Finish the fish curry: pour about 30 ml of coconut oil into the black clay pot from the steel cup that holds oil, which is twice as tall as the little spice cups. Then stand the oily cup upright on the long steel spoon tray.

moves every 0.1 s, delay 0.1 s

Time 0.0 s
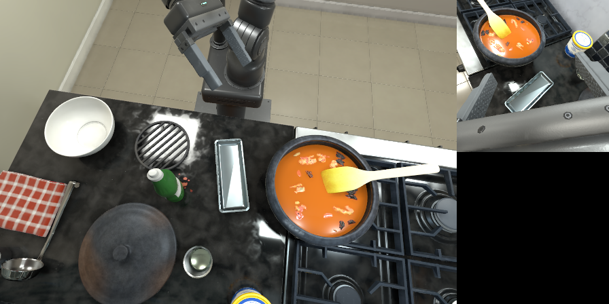C571 R503591320557553437454458422110e531555436

hold
R500502497500502499500
R500505492501505498500
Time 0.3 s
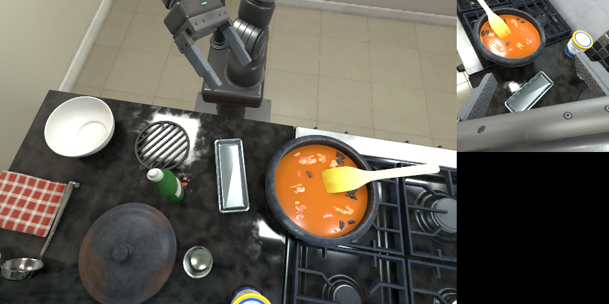C571 R503591320557553437454458422110e531555436

R499510485501510496500
R499514478502514495500
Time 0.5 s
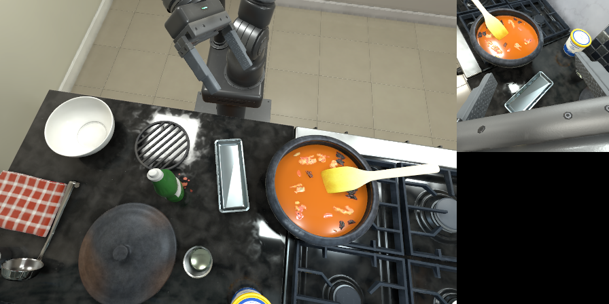C571 R503593318555553435449459424110e532555436

R498516475502516494500
R499517474502517493500
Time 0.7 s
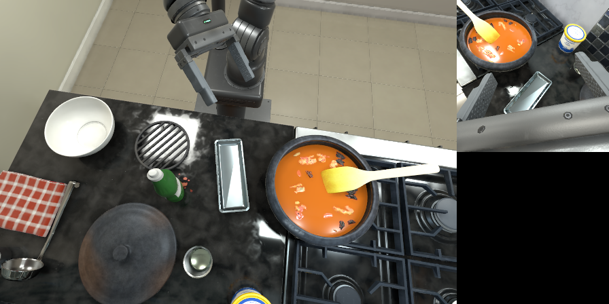C571 R502596313550551430439463430110e532555435

R498518474502517493500
R498518474502517493500
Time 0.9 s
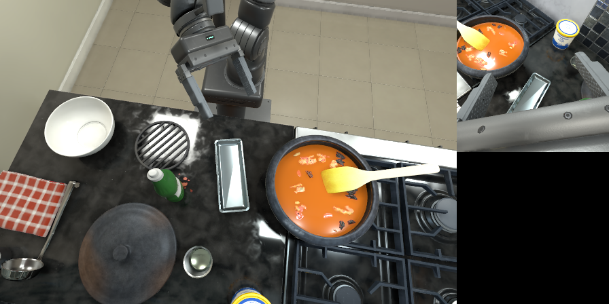C571 R502600307543550425429467437110e532555434

R498518474502518493500e501499492
R498518474502518494500e501498491
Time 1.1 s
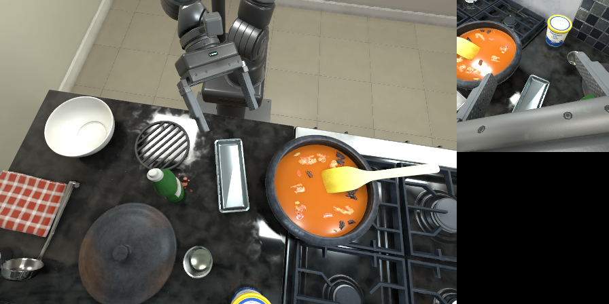C571 R502604302536549421420472446110e531555433

R498518474502517494500e498498490
R498518474502517493500
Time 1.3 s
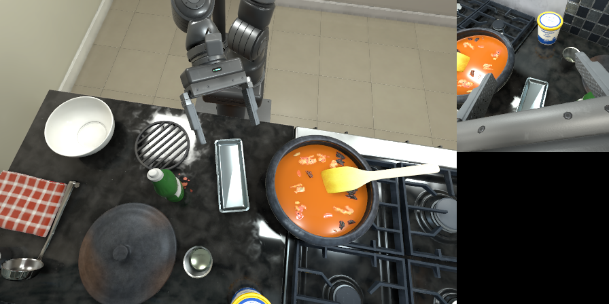C571 R501608296528549418413477457110e531554431

R498518475502518493500
R498519475502518493500
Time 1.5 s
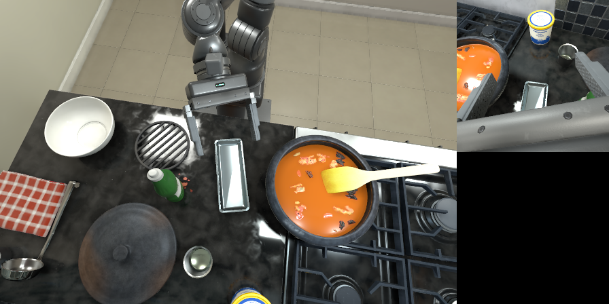C571 R501612291520549415407482468110e530554428

R498518475502517493500
R497519475502517493500
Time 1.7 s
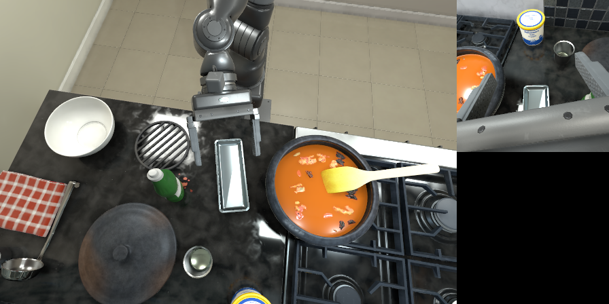C571 R501616285511550414403487480110e528553425

R498519475502517494500
R498520474502518494500
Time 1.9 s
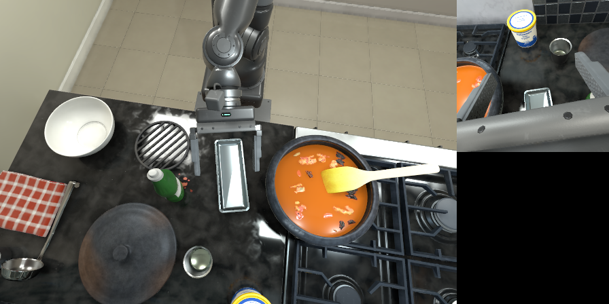C571 R500620280503551414401492492110e526552421

R498521471501518495500
R497524468502518496500
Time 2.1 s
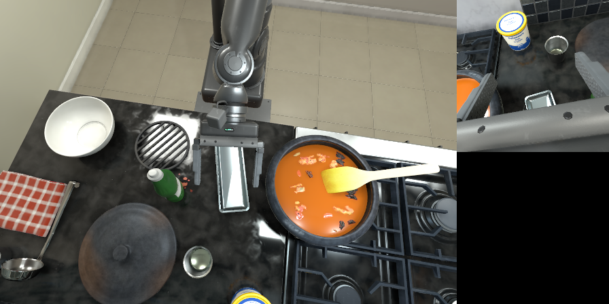C571 R500624274494552415400497505110e523552416

R496528465502518497500
R495530463502518498500
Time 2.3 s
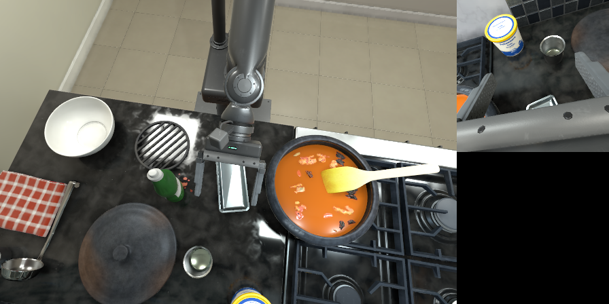C571 R499630267484554417402499518110e518552407

R493532463501519499500
R490535465501519499500
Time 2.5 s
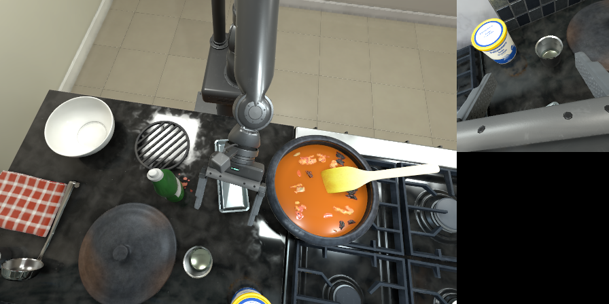C571 R498637259474555421405500531110e513553396

R486536469502518499500
R482536473502517499500
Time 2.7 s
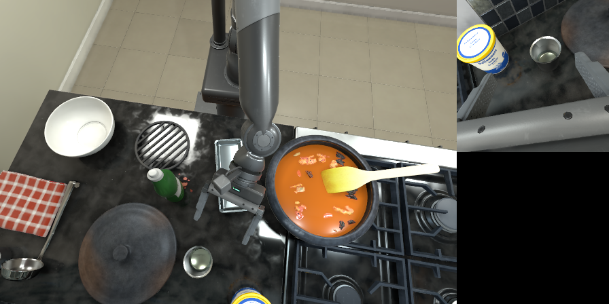C571 R496644252464556426410500544110e509556383

R483530479501515499500e486520457
R488522486501511500500
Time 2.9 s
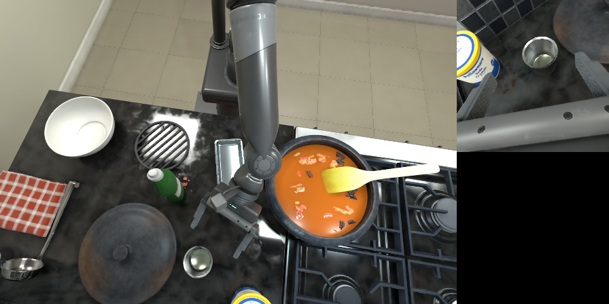C571 R492652247455558432416500555110e506560372

R493512492500506500500
R497505497
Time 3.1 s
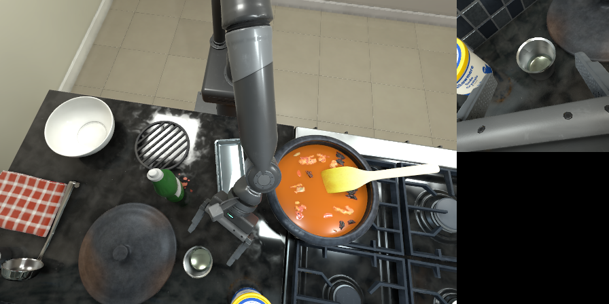C571 R490656244451558435421500561110e504564365

R499500500500500500500
hold
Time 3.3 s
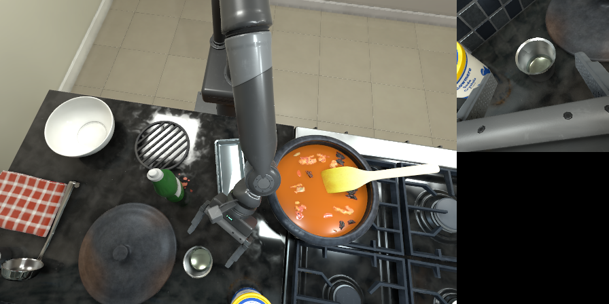C571 R490656244450558435421500561110e504565363

hold
R499501499
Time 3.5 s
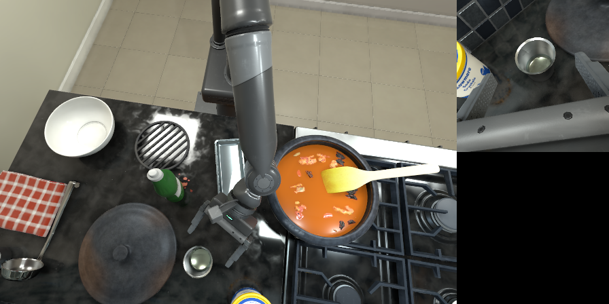C571 R490656244450558436421500561110e504565363

R497508496
R494516493
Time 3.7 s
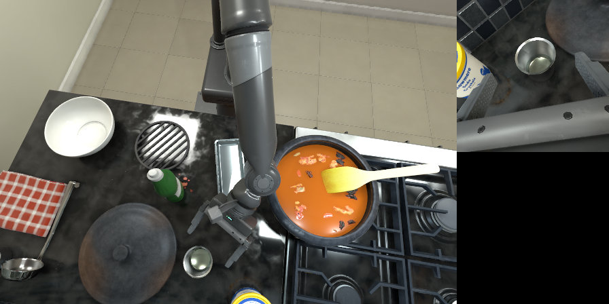C571 R490657244450558435421500561110e504565363

R491525488
R488531484
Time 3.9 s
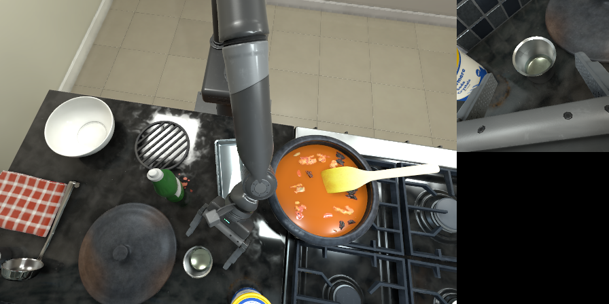C571 R488661242450558436421500561110e503566360

R486532482
R485528482500500500487
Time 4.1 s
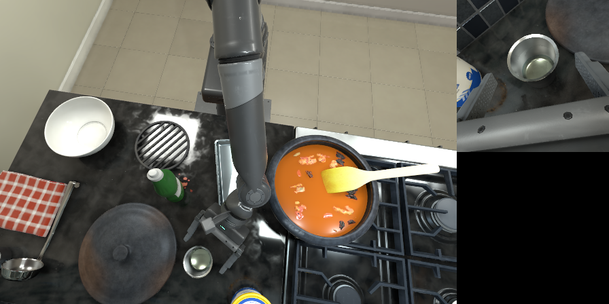C571 R485668238450558436421500561110e501570355

R488522485e489517481
R490517489
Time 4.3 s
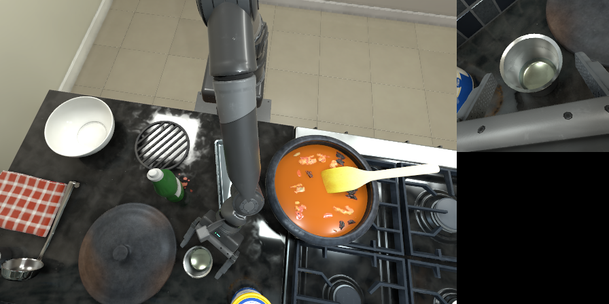C571 R483674234450558436421500561110e499574349

R493511491
R495509493500500500460
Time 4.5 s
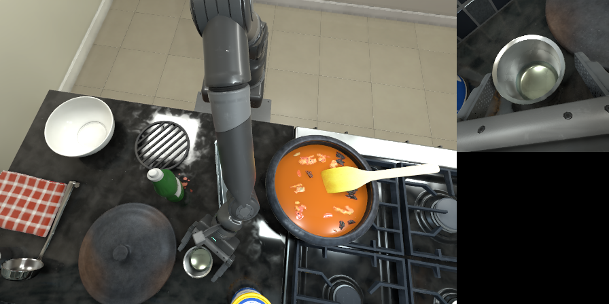C571 R481677232450558436421500561104e497577346

R497505496500500500460
R498502498500500500467
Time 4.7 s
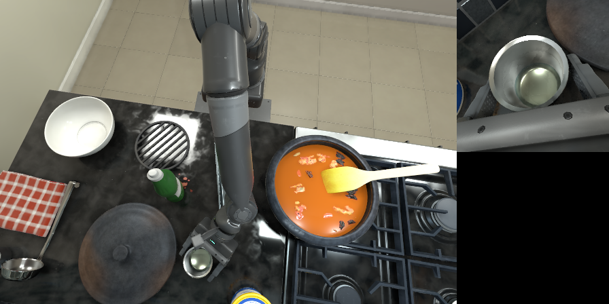C571 R480679230450558436421500561086e497579344

hold
R500500500
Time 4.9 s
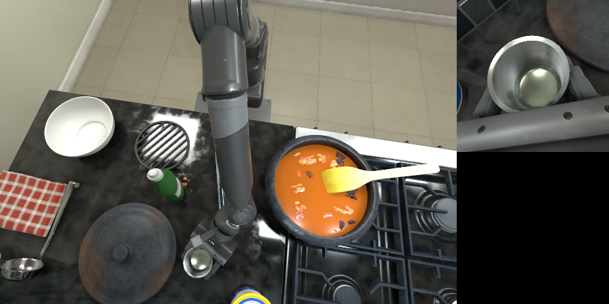C571 R479679230450558436421500561068e496579344

hold
hold
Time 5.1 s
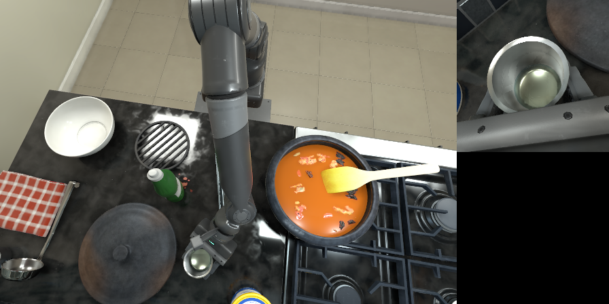C571 R479679230450558436421500561066e496580344

R502492502
R503482503500499500500
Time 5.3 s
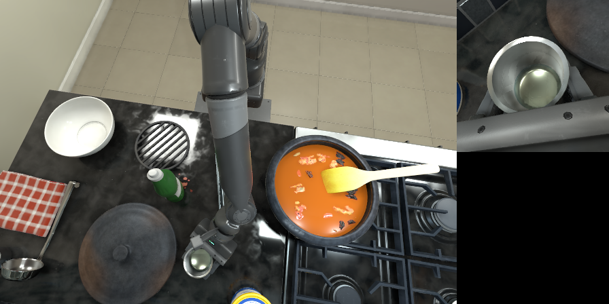C571 R480679230450558436421500561066e496580344

R506472503
R508466504500498500500
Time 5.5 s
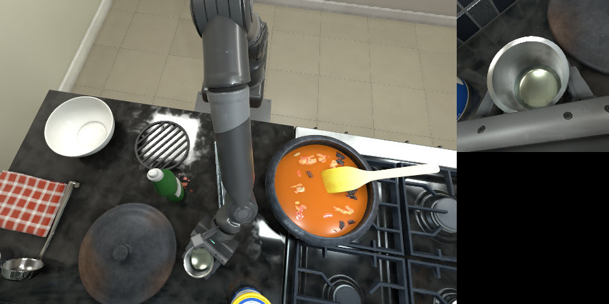C571 R480674231451558435420500561066e497578346

R512458506500497500500
R513453509500497500500e506479529
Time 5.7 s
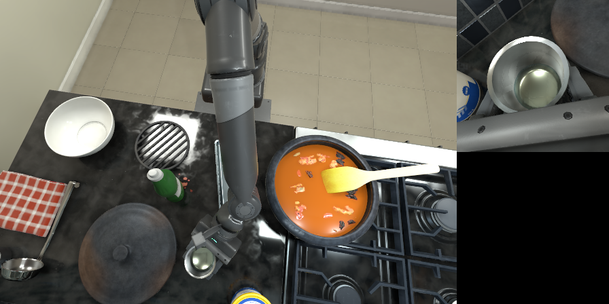C571 R482666232452558434419500559066e499574350

R517452510500496500500e506479531
R519454512500496500500e509480531
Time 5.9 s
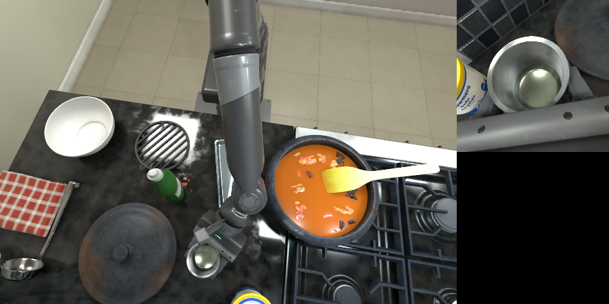C571 R485656234453558433418500557066e500570356

R526459516500494500500e512481532
R532466520500492500500
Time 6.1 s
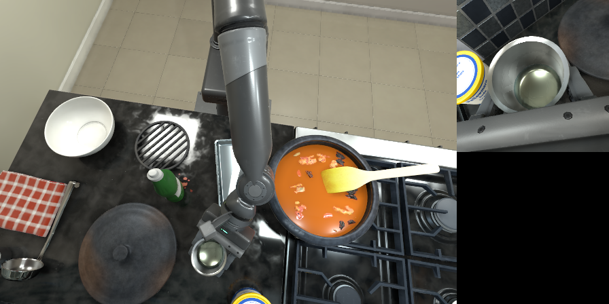C571 R490647237456558432416500555066e502565362

R538476523500491500500
R542484525500490500500
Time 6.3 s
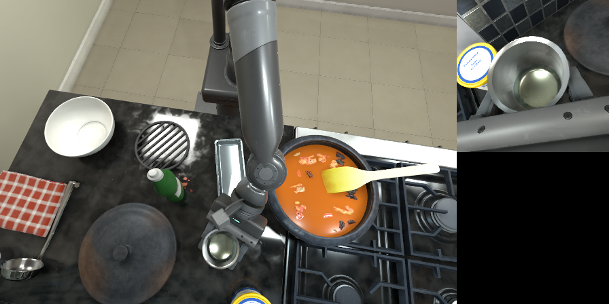C571 R497640242460558429413500549066e505561370

R544489526500490500500
R544491527500490500500
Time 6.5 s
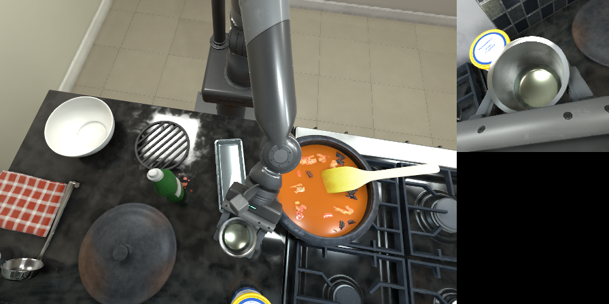C571 R506637247465558426409500542066e508558377

R544492528501489501500
R543493528502489502500
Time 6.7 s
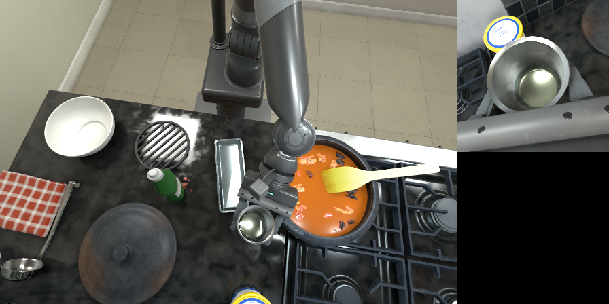C571 R515636253471558424407500536066e511556383

R540495527504491505500
R536498525506493508500
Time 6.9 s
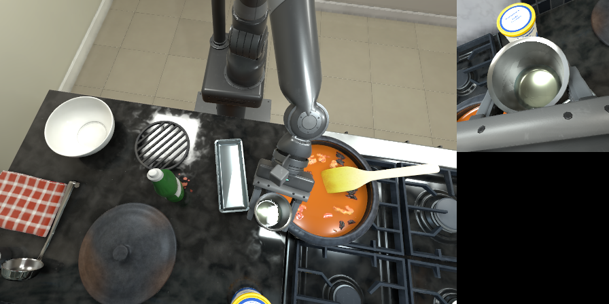C571 R524634259476559423404497528066e514554390

R526500521508496511500
R518503516510499514500
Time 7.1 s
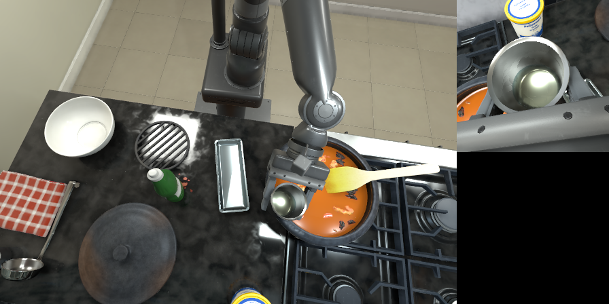C571 R531634265475561424403489523066e517553393

R513504514510500515500
R511504513510500514500
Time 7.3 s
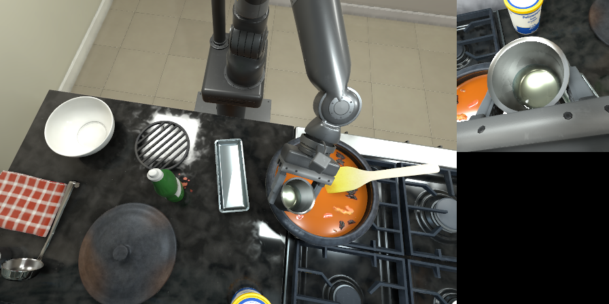C571 R534635268468563429405477522066e518553393

R511503513510500514500
R510504512510500514500e499504483
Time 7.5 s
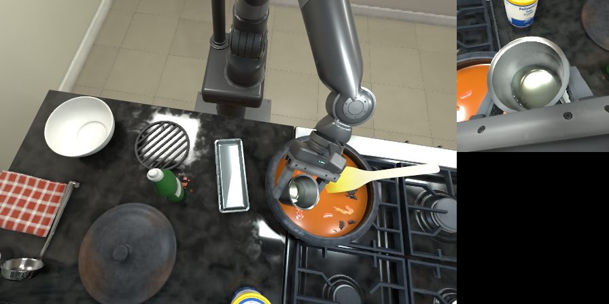C571 R537635271462564433408466519066e518554391

R511503512510500515500
R509503512510500514500
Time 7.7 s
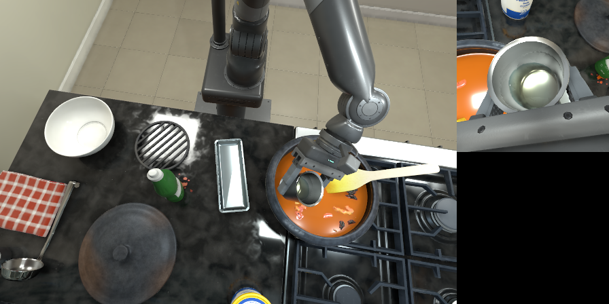C571 R539636273455564438412455516066e518554388

R510503512509500513500
R508502510507500512500
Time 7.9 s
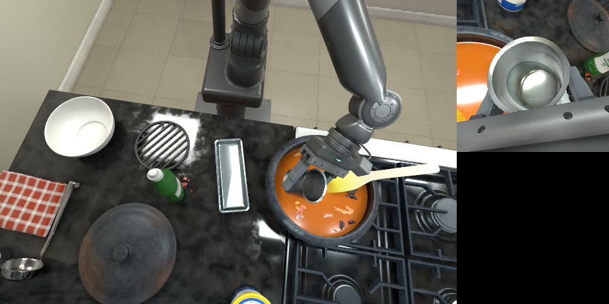C571 R541637276449564442418445513066e519555385

R506501507506500509500
R504501504504501505500
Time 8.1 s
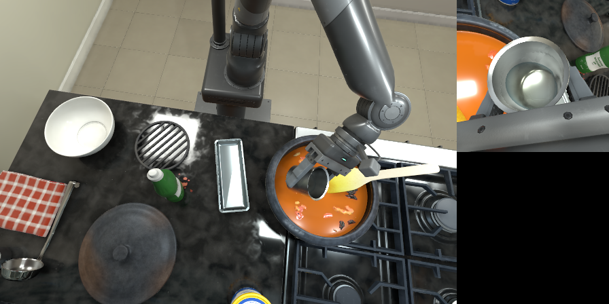C571 R543637278443562445423437510066e519556381

R502501502502501502500
R501500501500500501500
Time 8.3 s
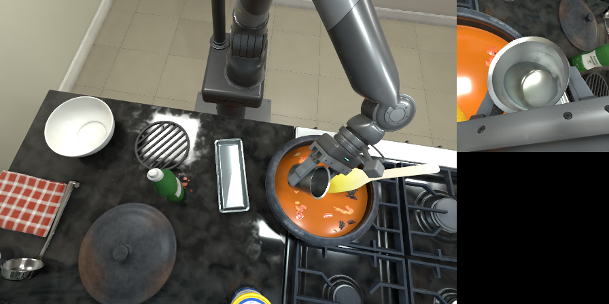C571 R543638279441561447425435509066e520557379

hold
hold
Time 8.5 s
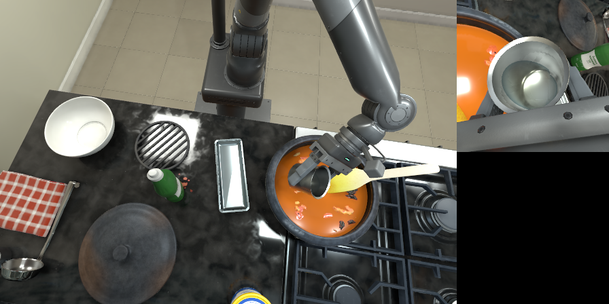C571 R543637279441561447425435509066e520557379

R499500500501500502500
R499501500503500504500
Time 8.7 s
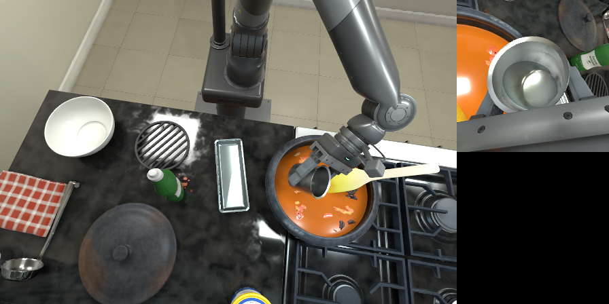C571 R543637279441561447425434509066e520557379

R500502500506500508500
R499501501508500512500
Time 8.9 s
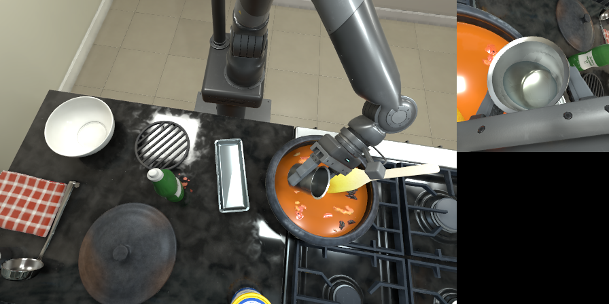C571 R543638279438560449428431507066e520557378

R499502500509500513500
R499501500508500512500
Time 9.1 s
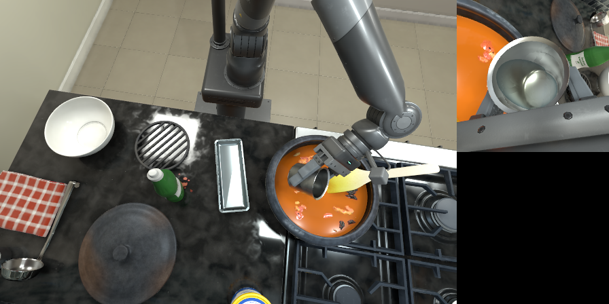C571 R543638279433557452435424502066e521559374

R500500500507500511500
R501499500506500510500
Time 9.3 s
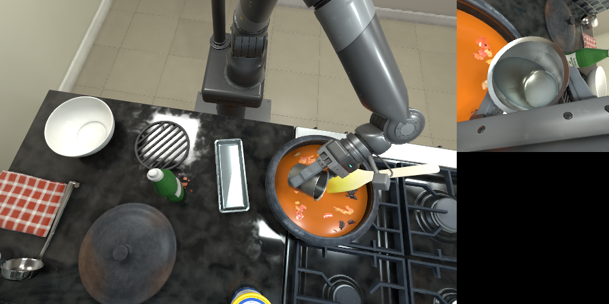C571 R543638279428554455441419497066e522561370

R500497500506500509500
R500496500505500507500e501506489
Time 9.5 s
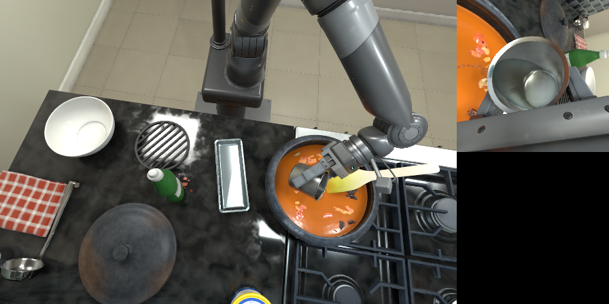C571 R543638279424550458447415494066e523562367

R500496500504500506500
R500497499503500505500
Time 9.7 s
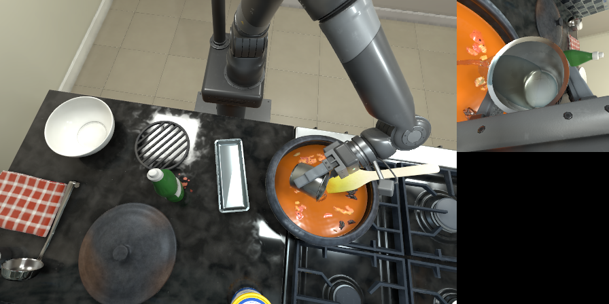C571 R543637279422548459451413491066e524563365

R501497500503500504500
R500497500502500504500
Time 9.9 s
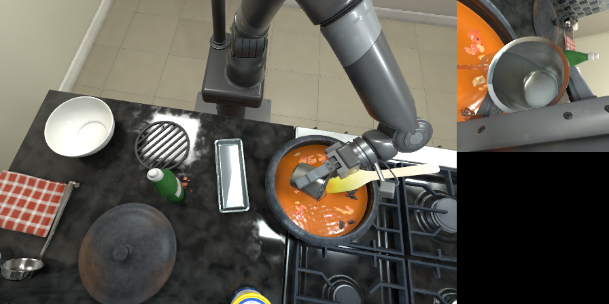C571 R543637279420546460455412489066e524564364

R500498500502500503500
R500498500502500503500
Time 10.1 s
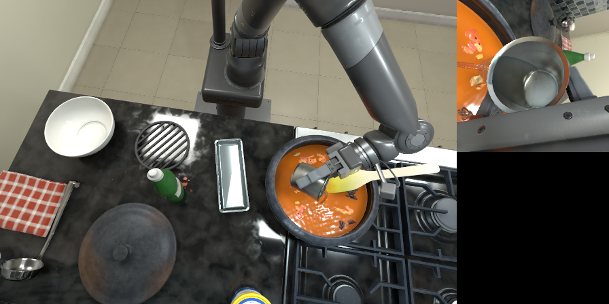C571 R543636279419544461457411487066e525564363

hold
R501499499501500501500
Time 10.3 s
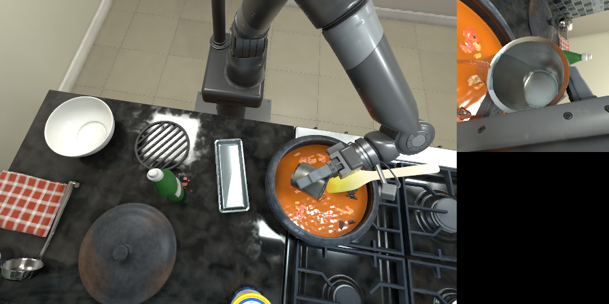C571 R543636279418543462459410486066e525565362

R501499499501500501500
R500499500501500502500
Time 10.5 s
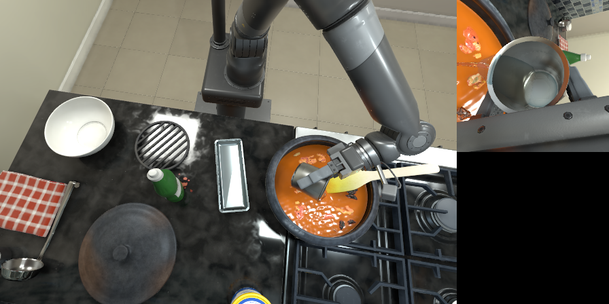C571 R544636279418543462459410485066e525565362

hold
hold
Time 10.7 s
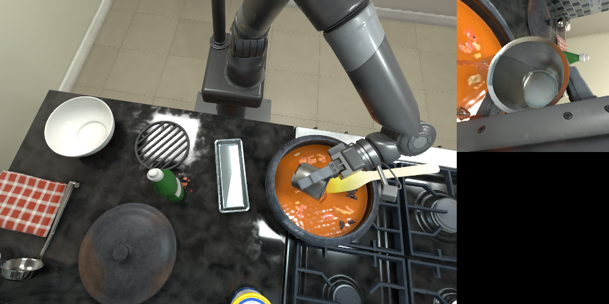C571 R544635279417542462461409485066e526565361

R500499500
R500499500501500501500
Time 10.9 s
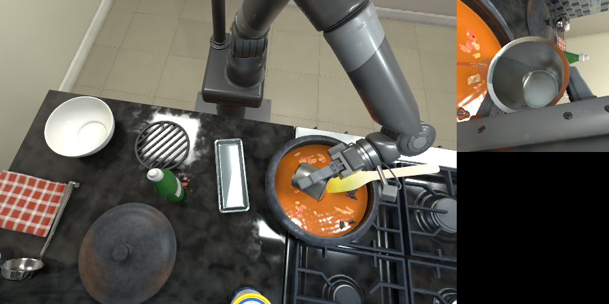C571 R543635279417542462461409485066e526565361

hold
R500500500500500500500
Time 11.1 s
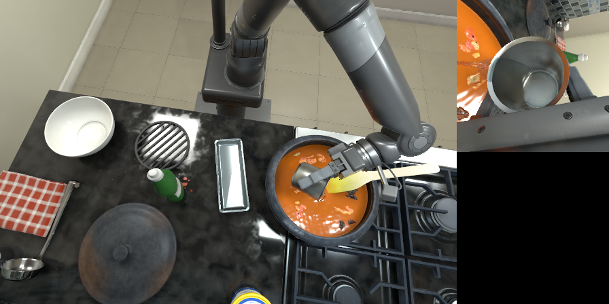C571 R544635279417542463462409484066e526565361

R500501500497500496500
R500504501495500493500
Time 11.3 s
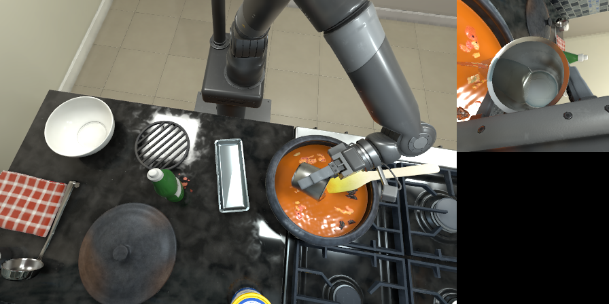C571 R544635279417542462461409485066e526565361

R499506501493500490500
R499507501492500488500
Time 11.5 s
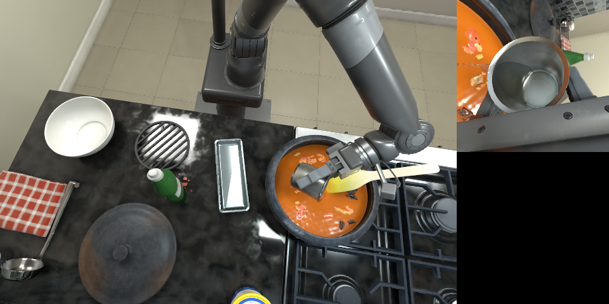C571 R543636279420545461455411489066e525564363

R499504501491500486500
R500502500491500485500
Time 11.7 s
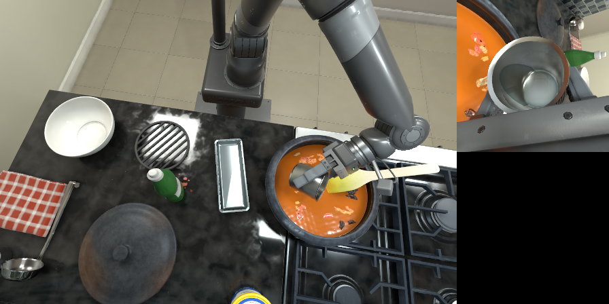C571 R543638279424550458447415494066e524563366

R501499500491500486500
R501498500491500486500
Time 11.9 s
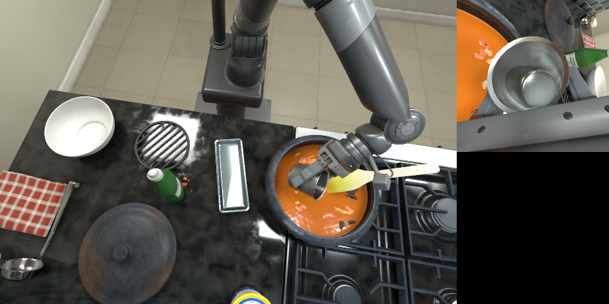C571 R543638279430555454438421500066e522561370

R501497500490500486500
R501497499490500486500
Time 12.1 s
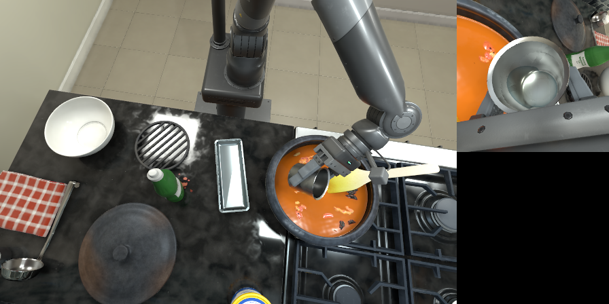C571 R543638279436559450430428505066e521559374

R501497499491500486500
R499497500491500486500
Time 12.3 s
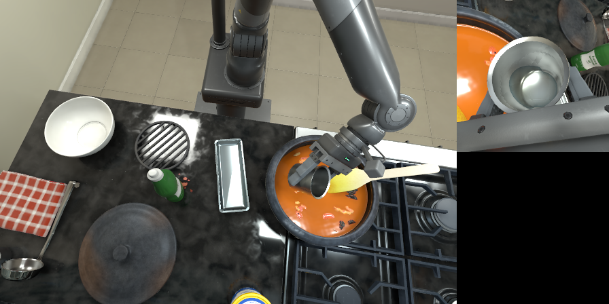C571 R543638279442561446423436510066e520557379

R498497500491500486500
R497497501491500486500
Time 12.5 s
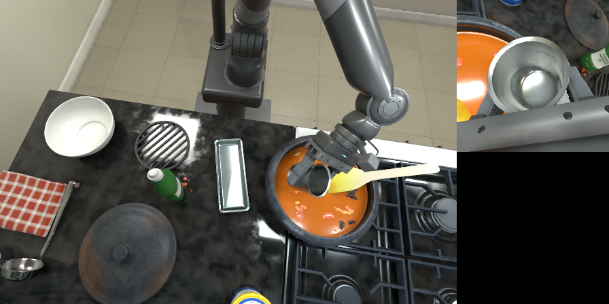C571 R543637279449563442417446514066e520555384

R496497501490500486500
R495496502490500486500
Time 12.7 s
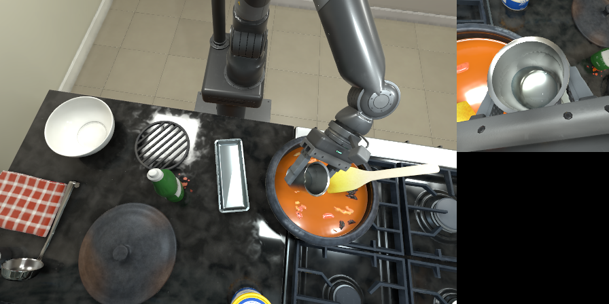C571 R542637279455564438412456517066e520554390

R493495502491500486500
R492495502491499486500
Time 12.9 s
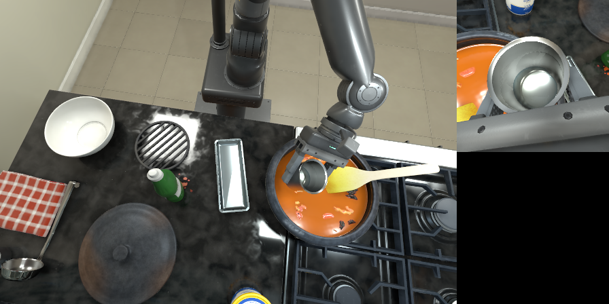C571 R541636279462564433408466520066e520553395

R492495502491499486500
R492495502491500487500
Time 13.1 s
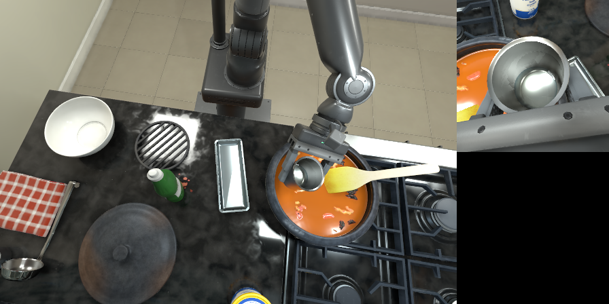C571 R539635280469563429405478521066e521552402

R494496502492500488500
R495496501493500490500
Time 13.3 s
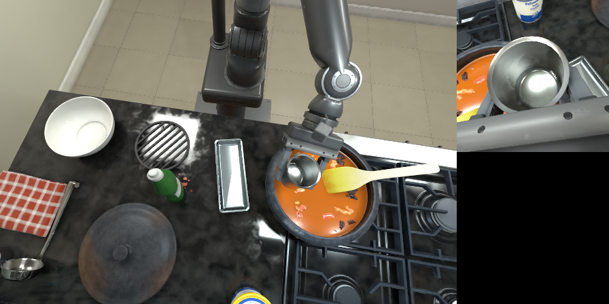C571 R538634280475561425403488523066e521552407

R498497500495500493500
R499498500497500495500
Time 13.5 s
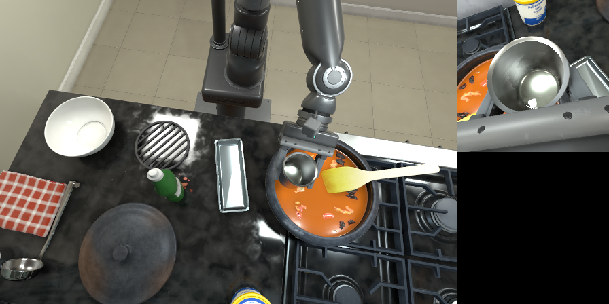C571 R537633280479559422403496523066e522552410

R500499500
R500499500499500499500
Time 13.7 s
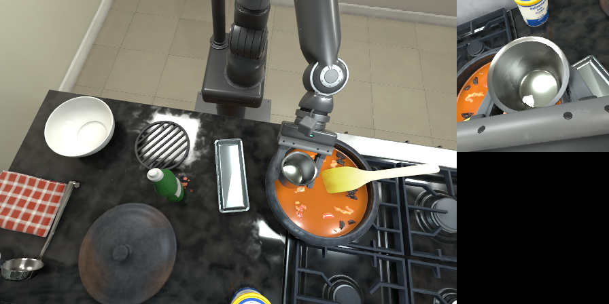C571 R537633280481558421403500523066e522552411

hold
hold
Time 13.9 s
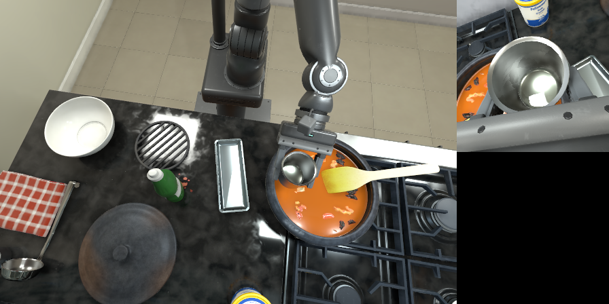C571 R537633280481558421403500523066e522552412

hold
hold
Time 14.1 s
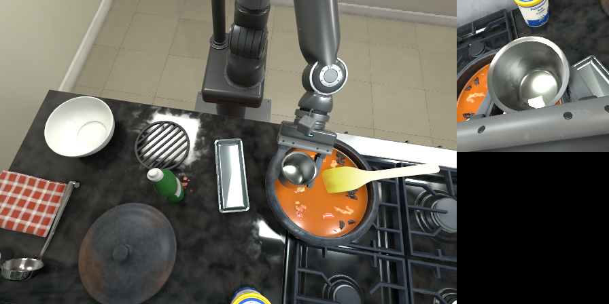C571 R537633280482558421403500523066e522552412

hold
hold
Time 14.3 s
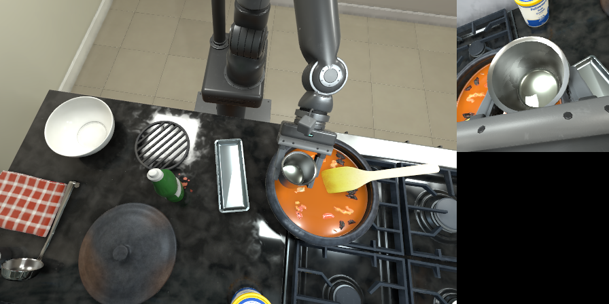C571 R537633280481558421403500523066e522552412

hold
hold
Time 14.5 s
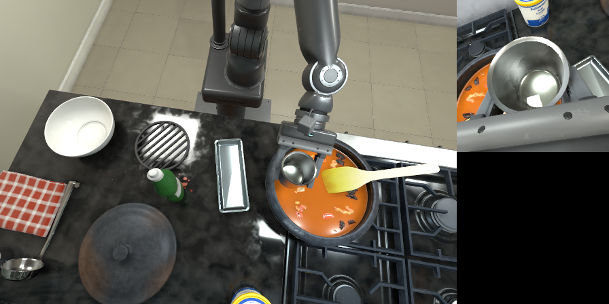C571 R537633280481558421403500523066e522552412

hold
R497500501500497500500
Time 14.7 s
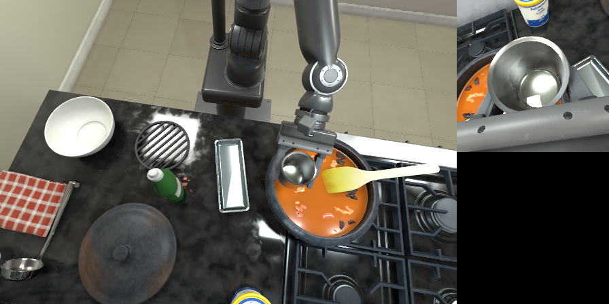C571 R537633280481558421403500523066e522552412

R494500502499494500500
R491500503499490500500e506501513
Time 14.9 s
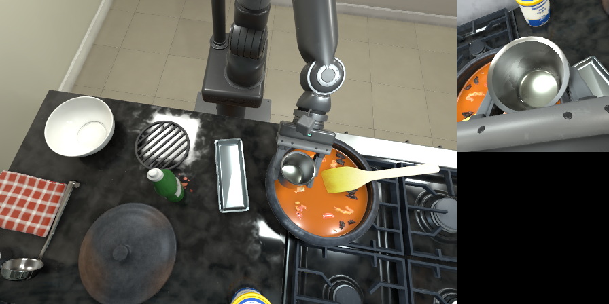C571 R536633280484558420402500520066e522552412

R489501504499487501500
R485501505499485501500
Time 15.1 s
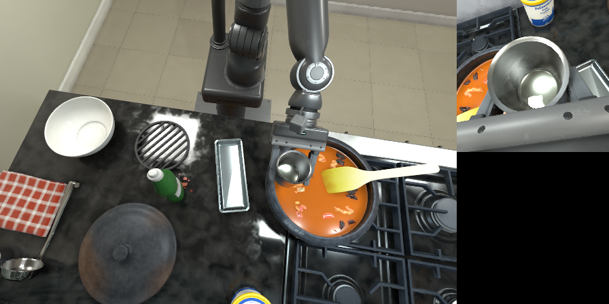C571 R534633281490557419401500512066e523552415

R483502507499483500500
R478503509499482500500e505501508
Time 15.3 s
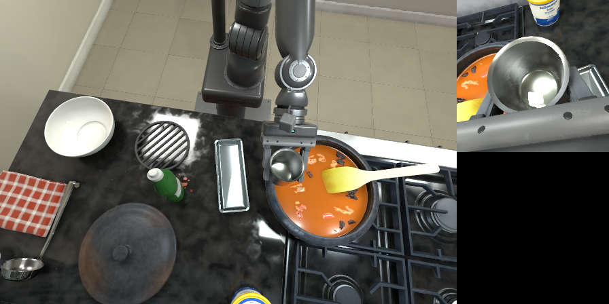C571 R531634282499557418400500501066e524552418

R473503511499483500500e503500503
R468505512500483500500e498500498
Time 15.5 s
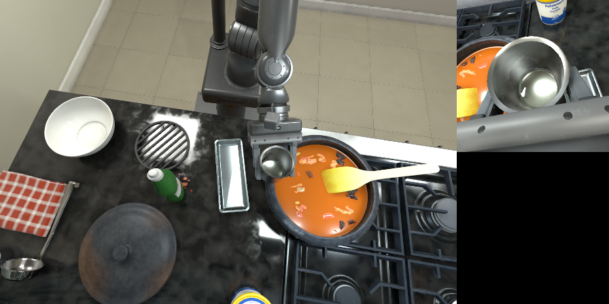C571 R526634284510556418401500487066e525552419

R466506513501483500500
R467512514501483500500
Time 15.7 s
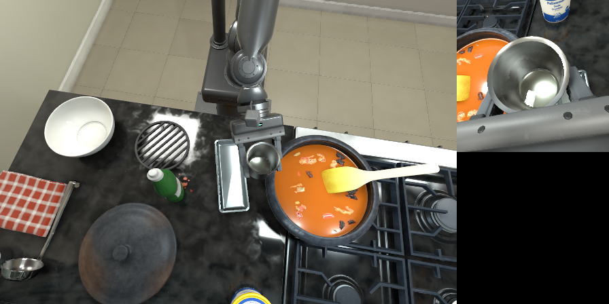C571 R519636286520556420403500475066e525552419

R471520513501483501500
R479532509500483501500
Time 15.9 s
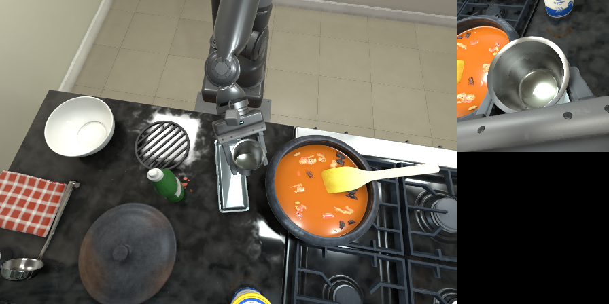C571 R512639289530557424407500463066e523552416

R487543506500484500500
R494548504501486500500
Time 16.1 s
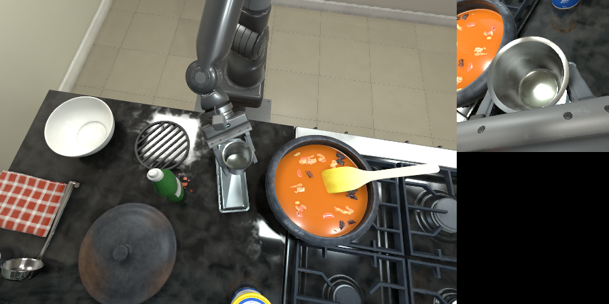C571 R509646291539557428412499452066e518552410

R497548503501488500500
R498543502500491500500
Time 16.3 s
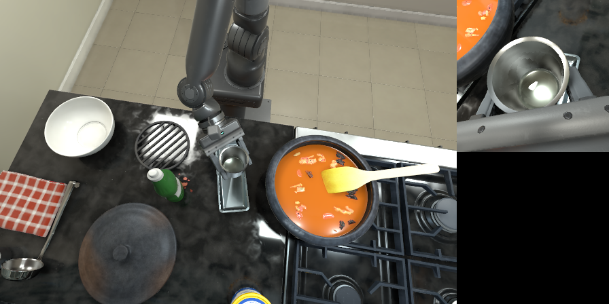C571 R508656292546558433418500443066e511552400

R499536501500493500500
R499526501500496501500e480508479
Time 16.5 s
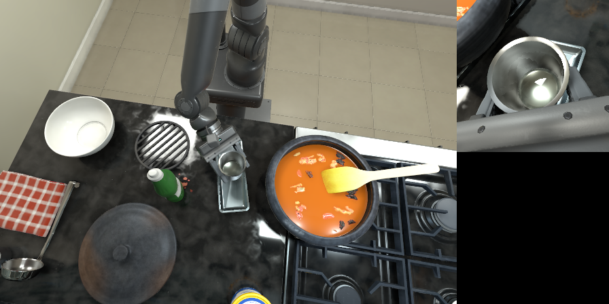C571 R507665292551557436421500438066e505554391

R500518500500497501500
R500508500
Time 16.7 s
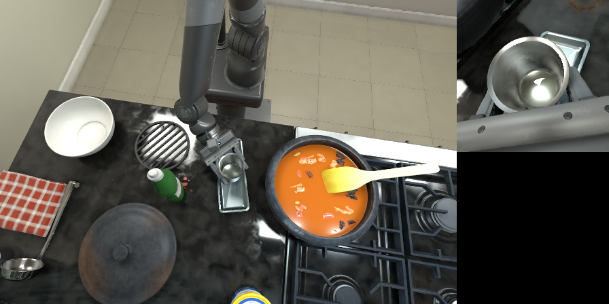C571 R507670293552558437423500436066e500556386

R500502500
hold
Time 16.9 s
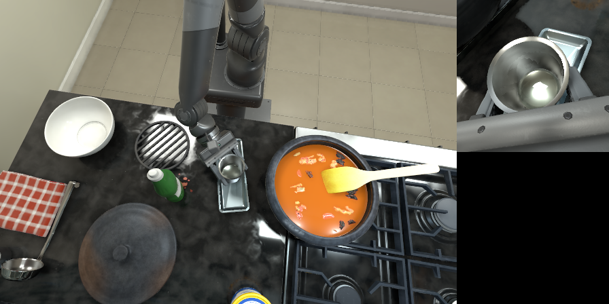C571 R507672292553558438424499435066e498557385

hold
hold
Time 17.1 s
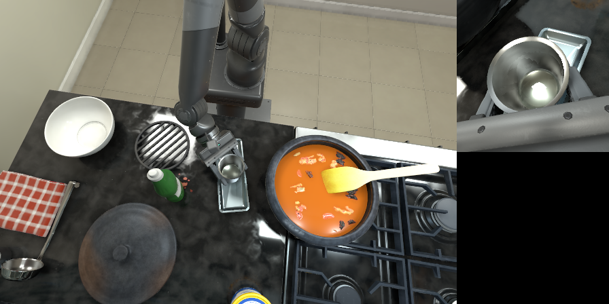C571 R507672293553558438424499435066e498557385

R500501500
R500503500
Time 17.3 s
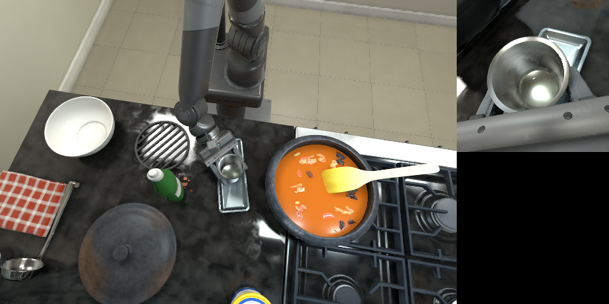C571 R507672293553558438424499435066e499557385

R500503500
R500503500
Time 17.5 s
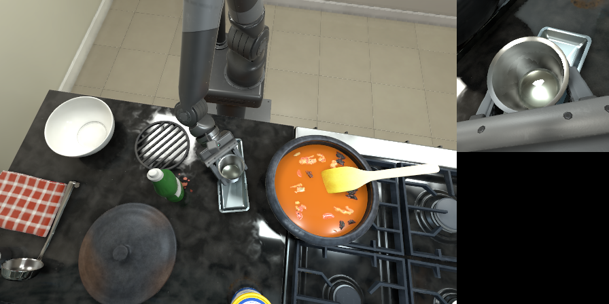C571 R507673293553558438424500435066e498557384

R500504500
R500506500
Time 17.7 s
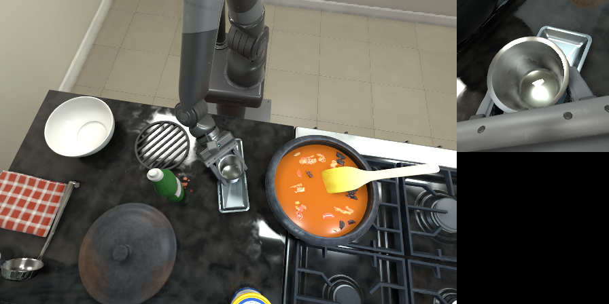C571 R507673292553558438424500435066e498557384

R500506500
R500505500
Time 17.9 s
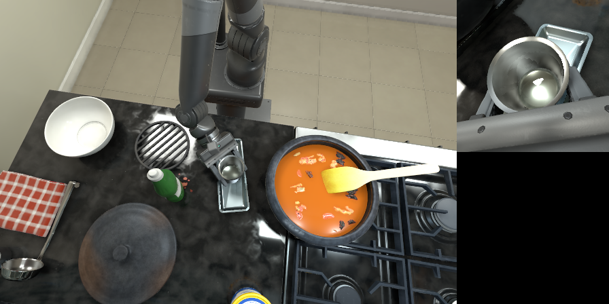C571 R507675293553558438424500435066e497558383

R500505500
R500506500
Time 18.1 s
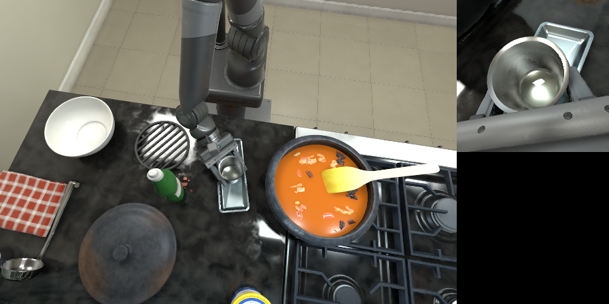C571 R507676292553558438424499435066e496558382

R500506500
R500506500
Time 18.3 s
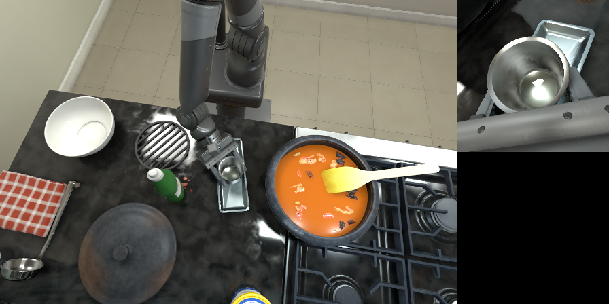C571 R507677292553558438424500435066e496559381

R500505500
R500500500
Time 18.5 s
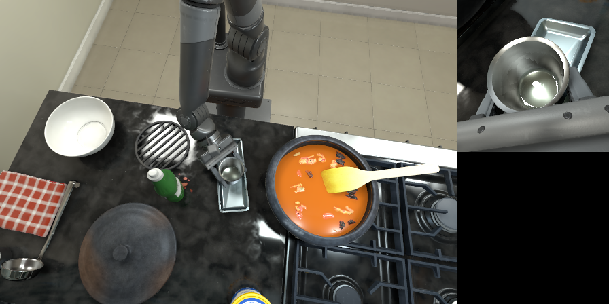C571 R507678292553558438424500435066e495559380

hold
hold
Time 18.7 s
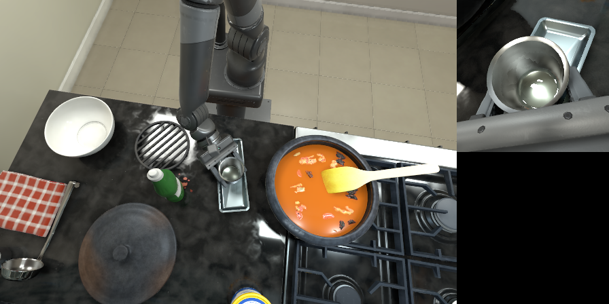C571 R507678292553558438424500435066e495559379

hold
hold
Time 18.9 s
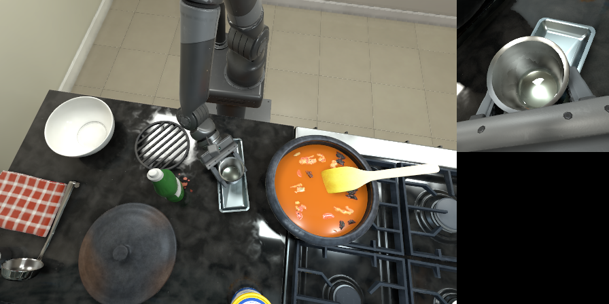C571 R507678292553558438424500435066e495559380

hold
hold
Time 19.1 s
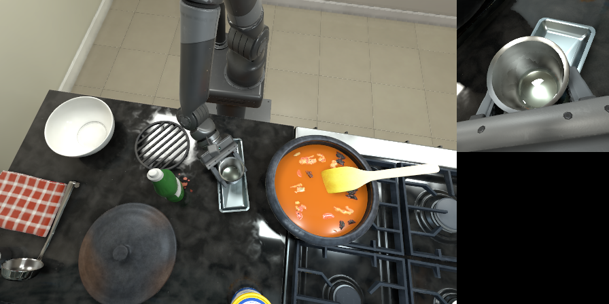C571 R507678292553558438424500435066e495559380

R500499500500500500512
hold
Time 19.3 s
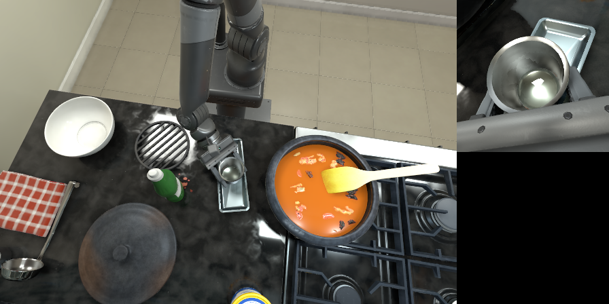C571 R507678292553558438424500435066e495559380

hold
hold
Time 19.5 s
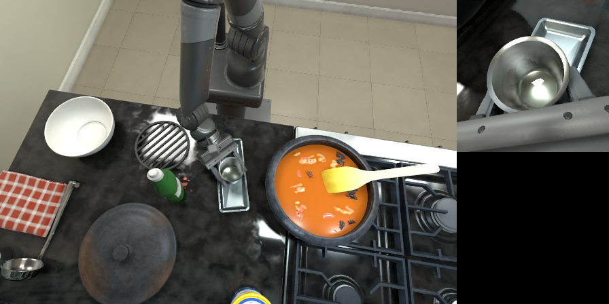C571 R507678292553558438424500435068e495559380

hold
hold
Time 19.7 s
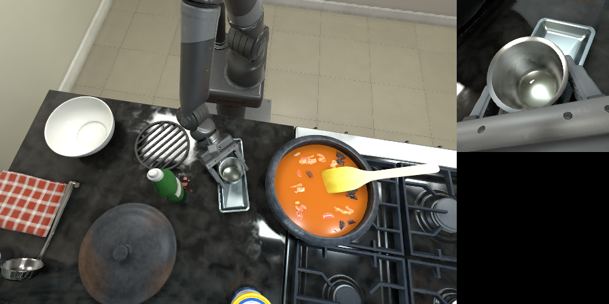C571 R507678292553558438424500435078e495559380

R500500500500500500532
R497495504
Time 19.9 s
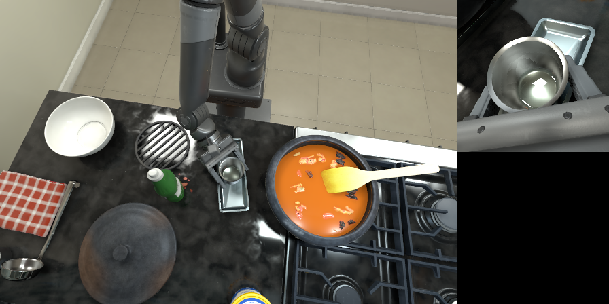C571 R507678292553558438424500435082e495559380

R492488510
R488481515
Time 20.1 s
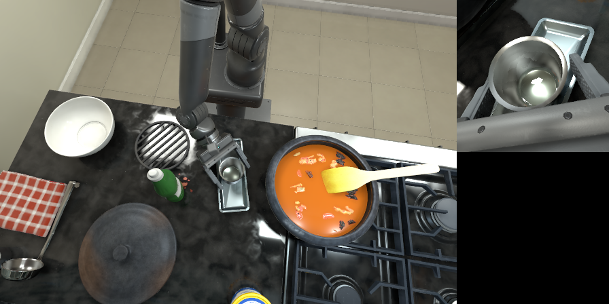C571 R506677294553558438424500435100e496559380

R485477518
R485473519
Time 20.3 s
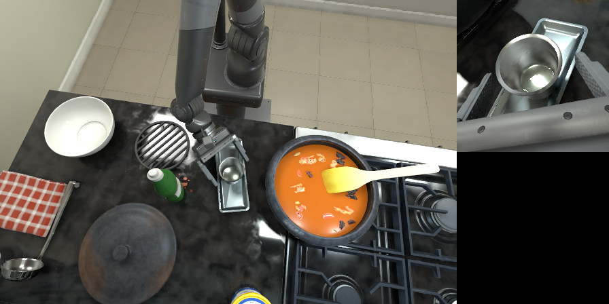C571 R503672297552558438424499435110e498557385

R485470519
R486466518
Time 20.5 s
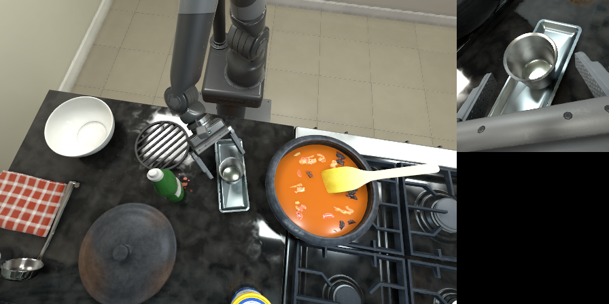C571 R500666301552558438424499435110e501555391

R486462517
R489466514
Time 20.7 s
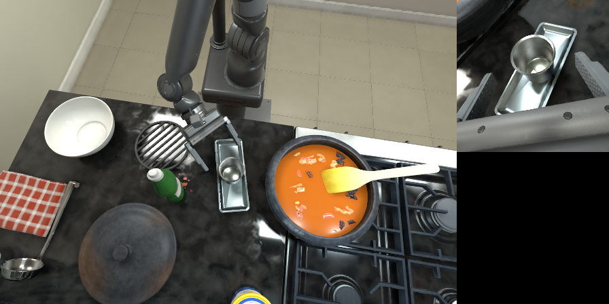C571 R497659305552558437424499435110e505553397

R493475510
R496487505
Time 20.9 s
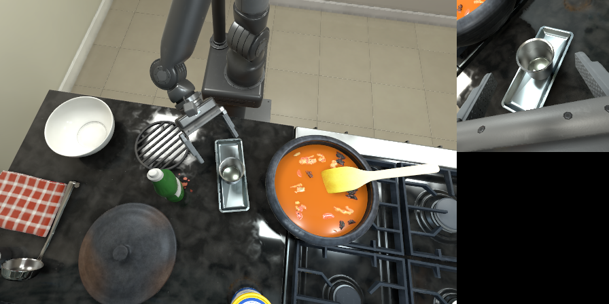C571 R495652307552558437424499436110e510552403

R498495501
hold
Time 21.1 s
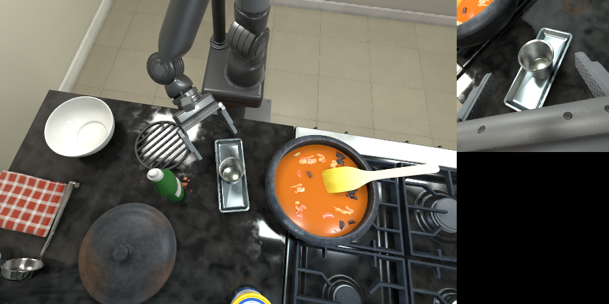C571 R494650308552558437424499435110e511552406

hold
hold
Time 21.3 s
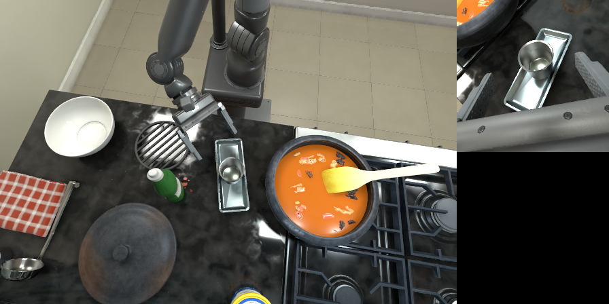C571 R494650308552558437424499435110e511552406

hold
hold
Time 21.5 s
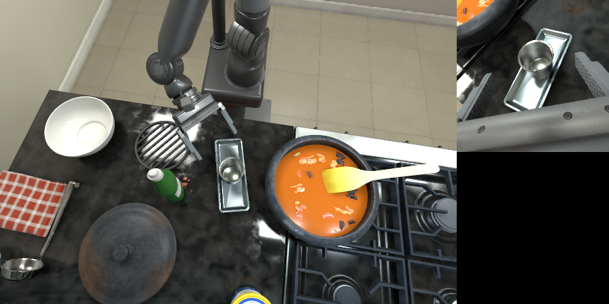C571 R494650308552558437424499435110e511552405

hold
R500500500501500500500
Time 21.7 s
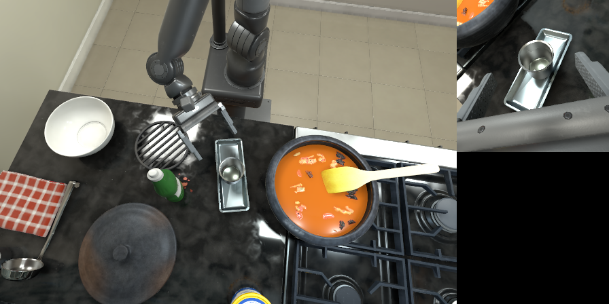C571 R494650308553558437424499435110e511552405

hold
hold
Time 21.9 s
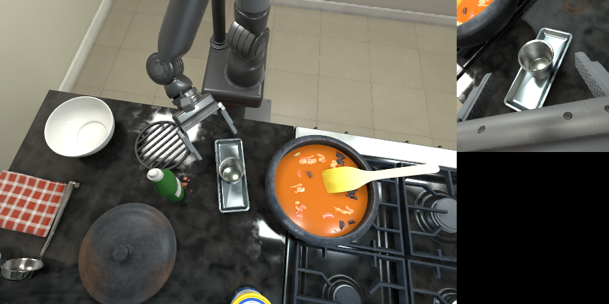C571 R494650308552558438424500435110e511552405

hold
hold
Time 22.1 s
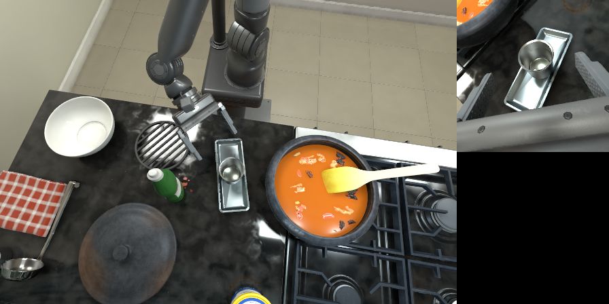C571 R494650308552558438424500435110e511552405

hold
hold
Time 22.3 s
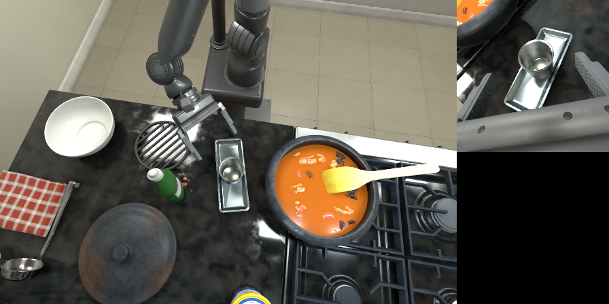C571 R494650308552558438424500435110e511552405

hold
hold
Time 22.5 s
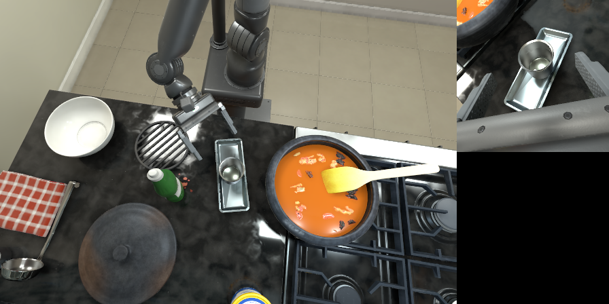C571 R494650308552558438424500435110e511552405

done
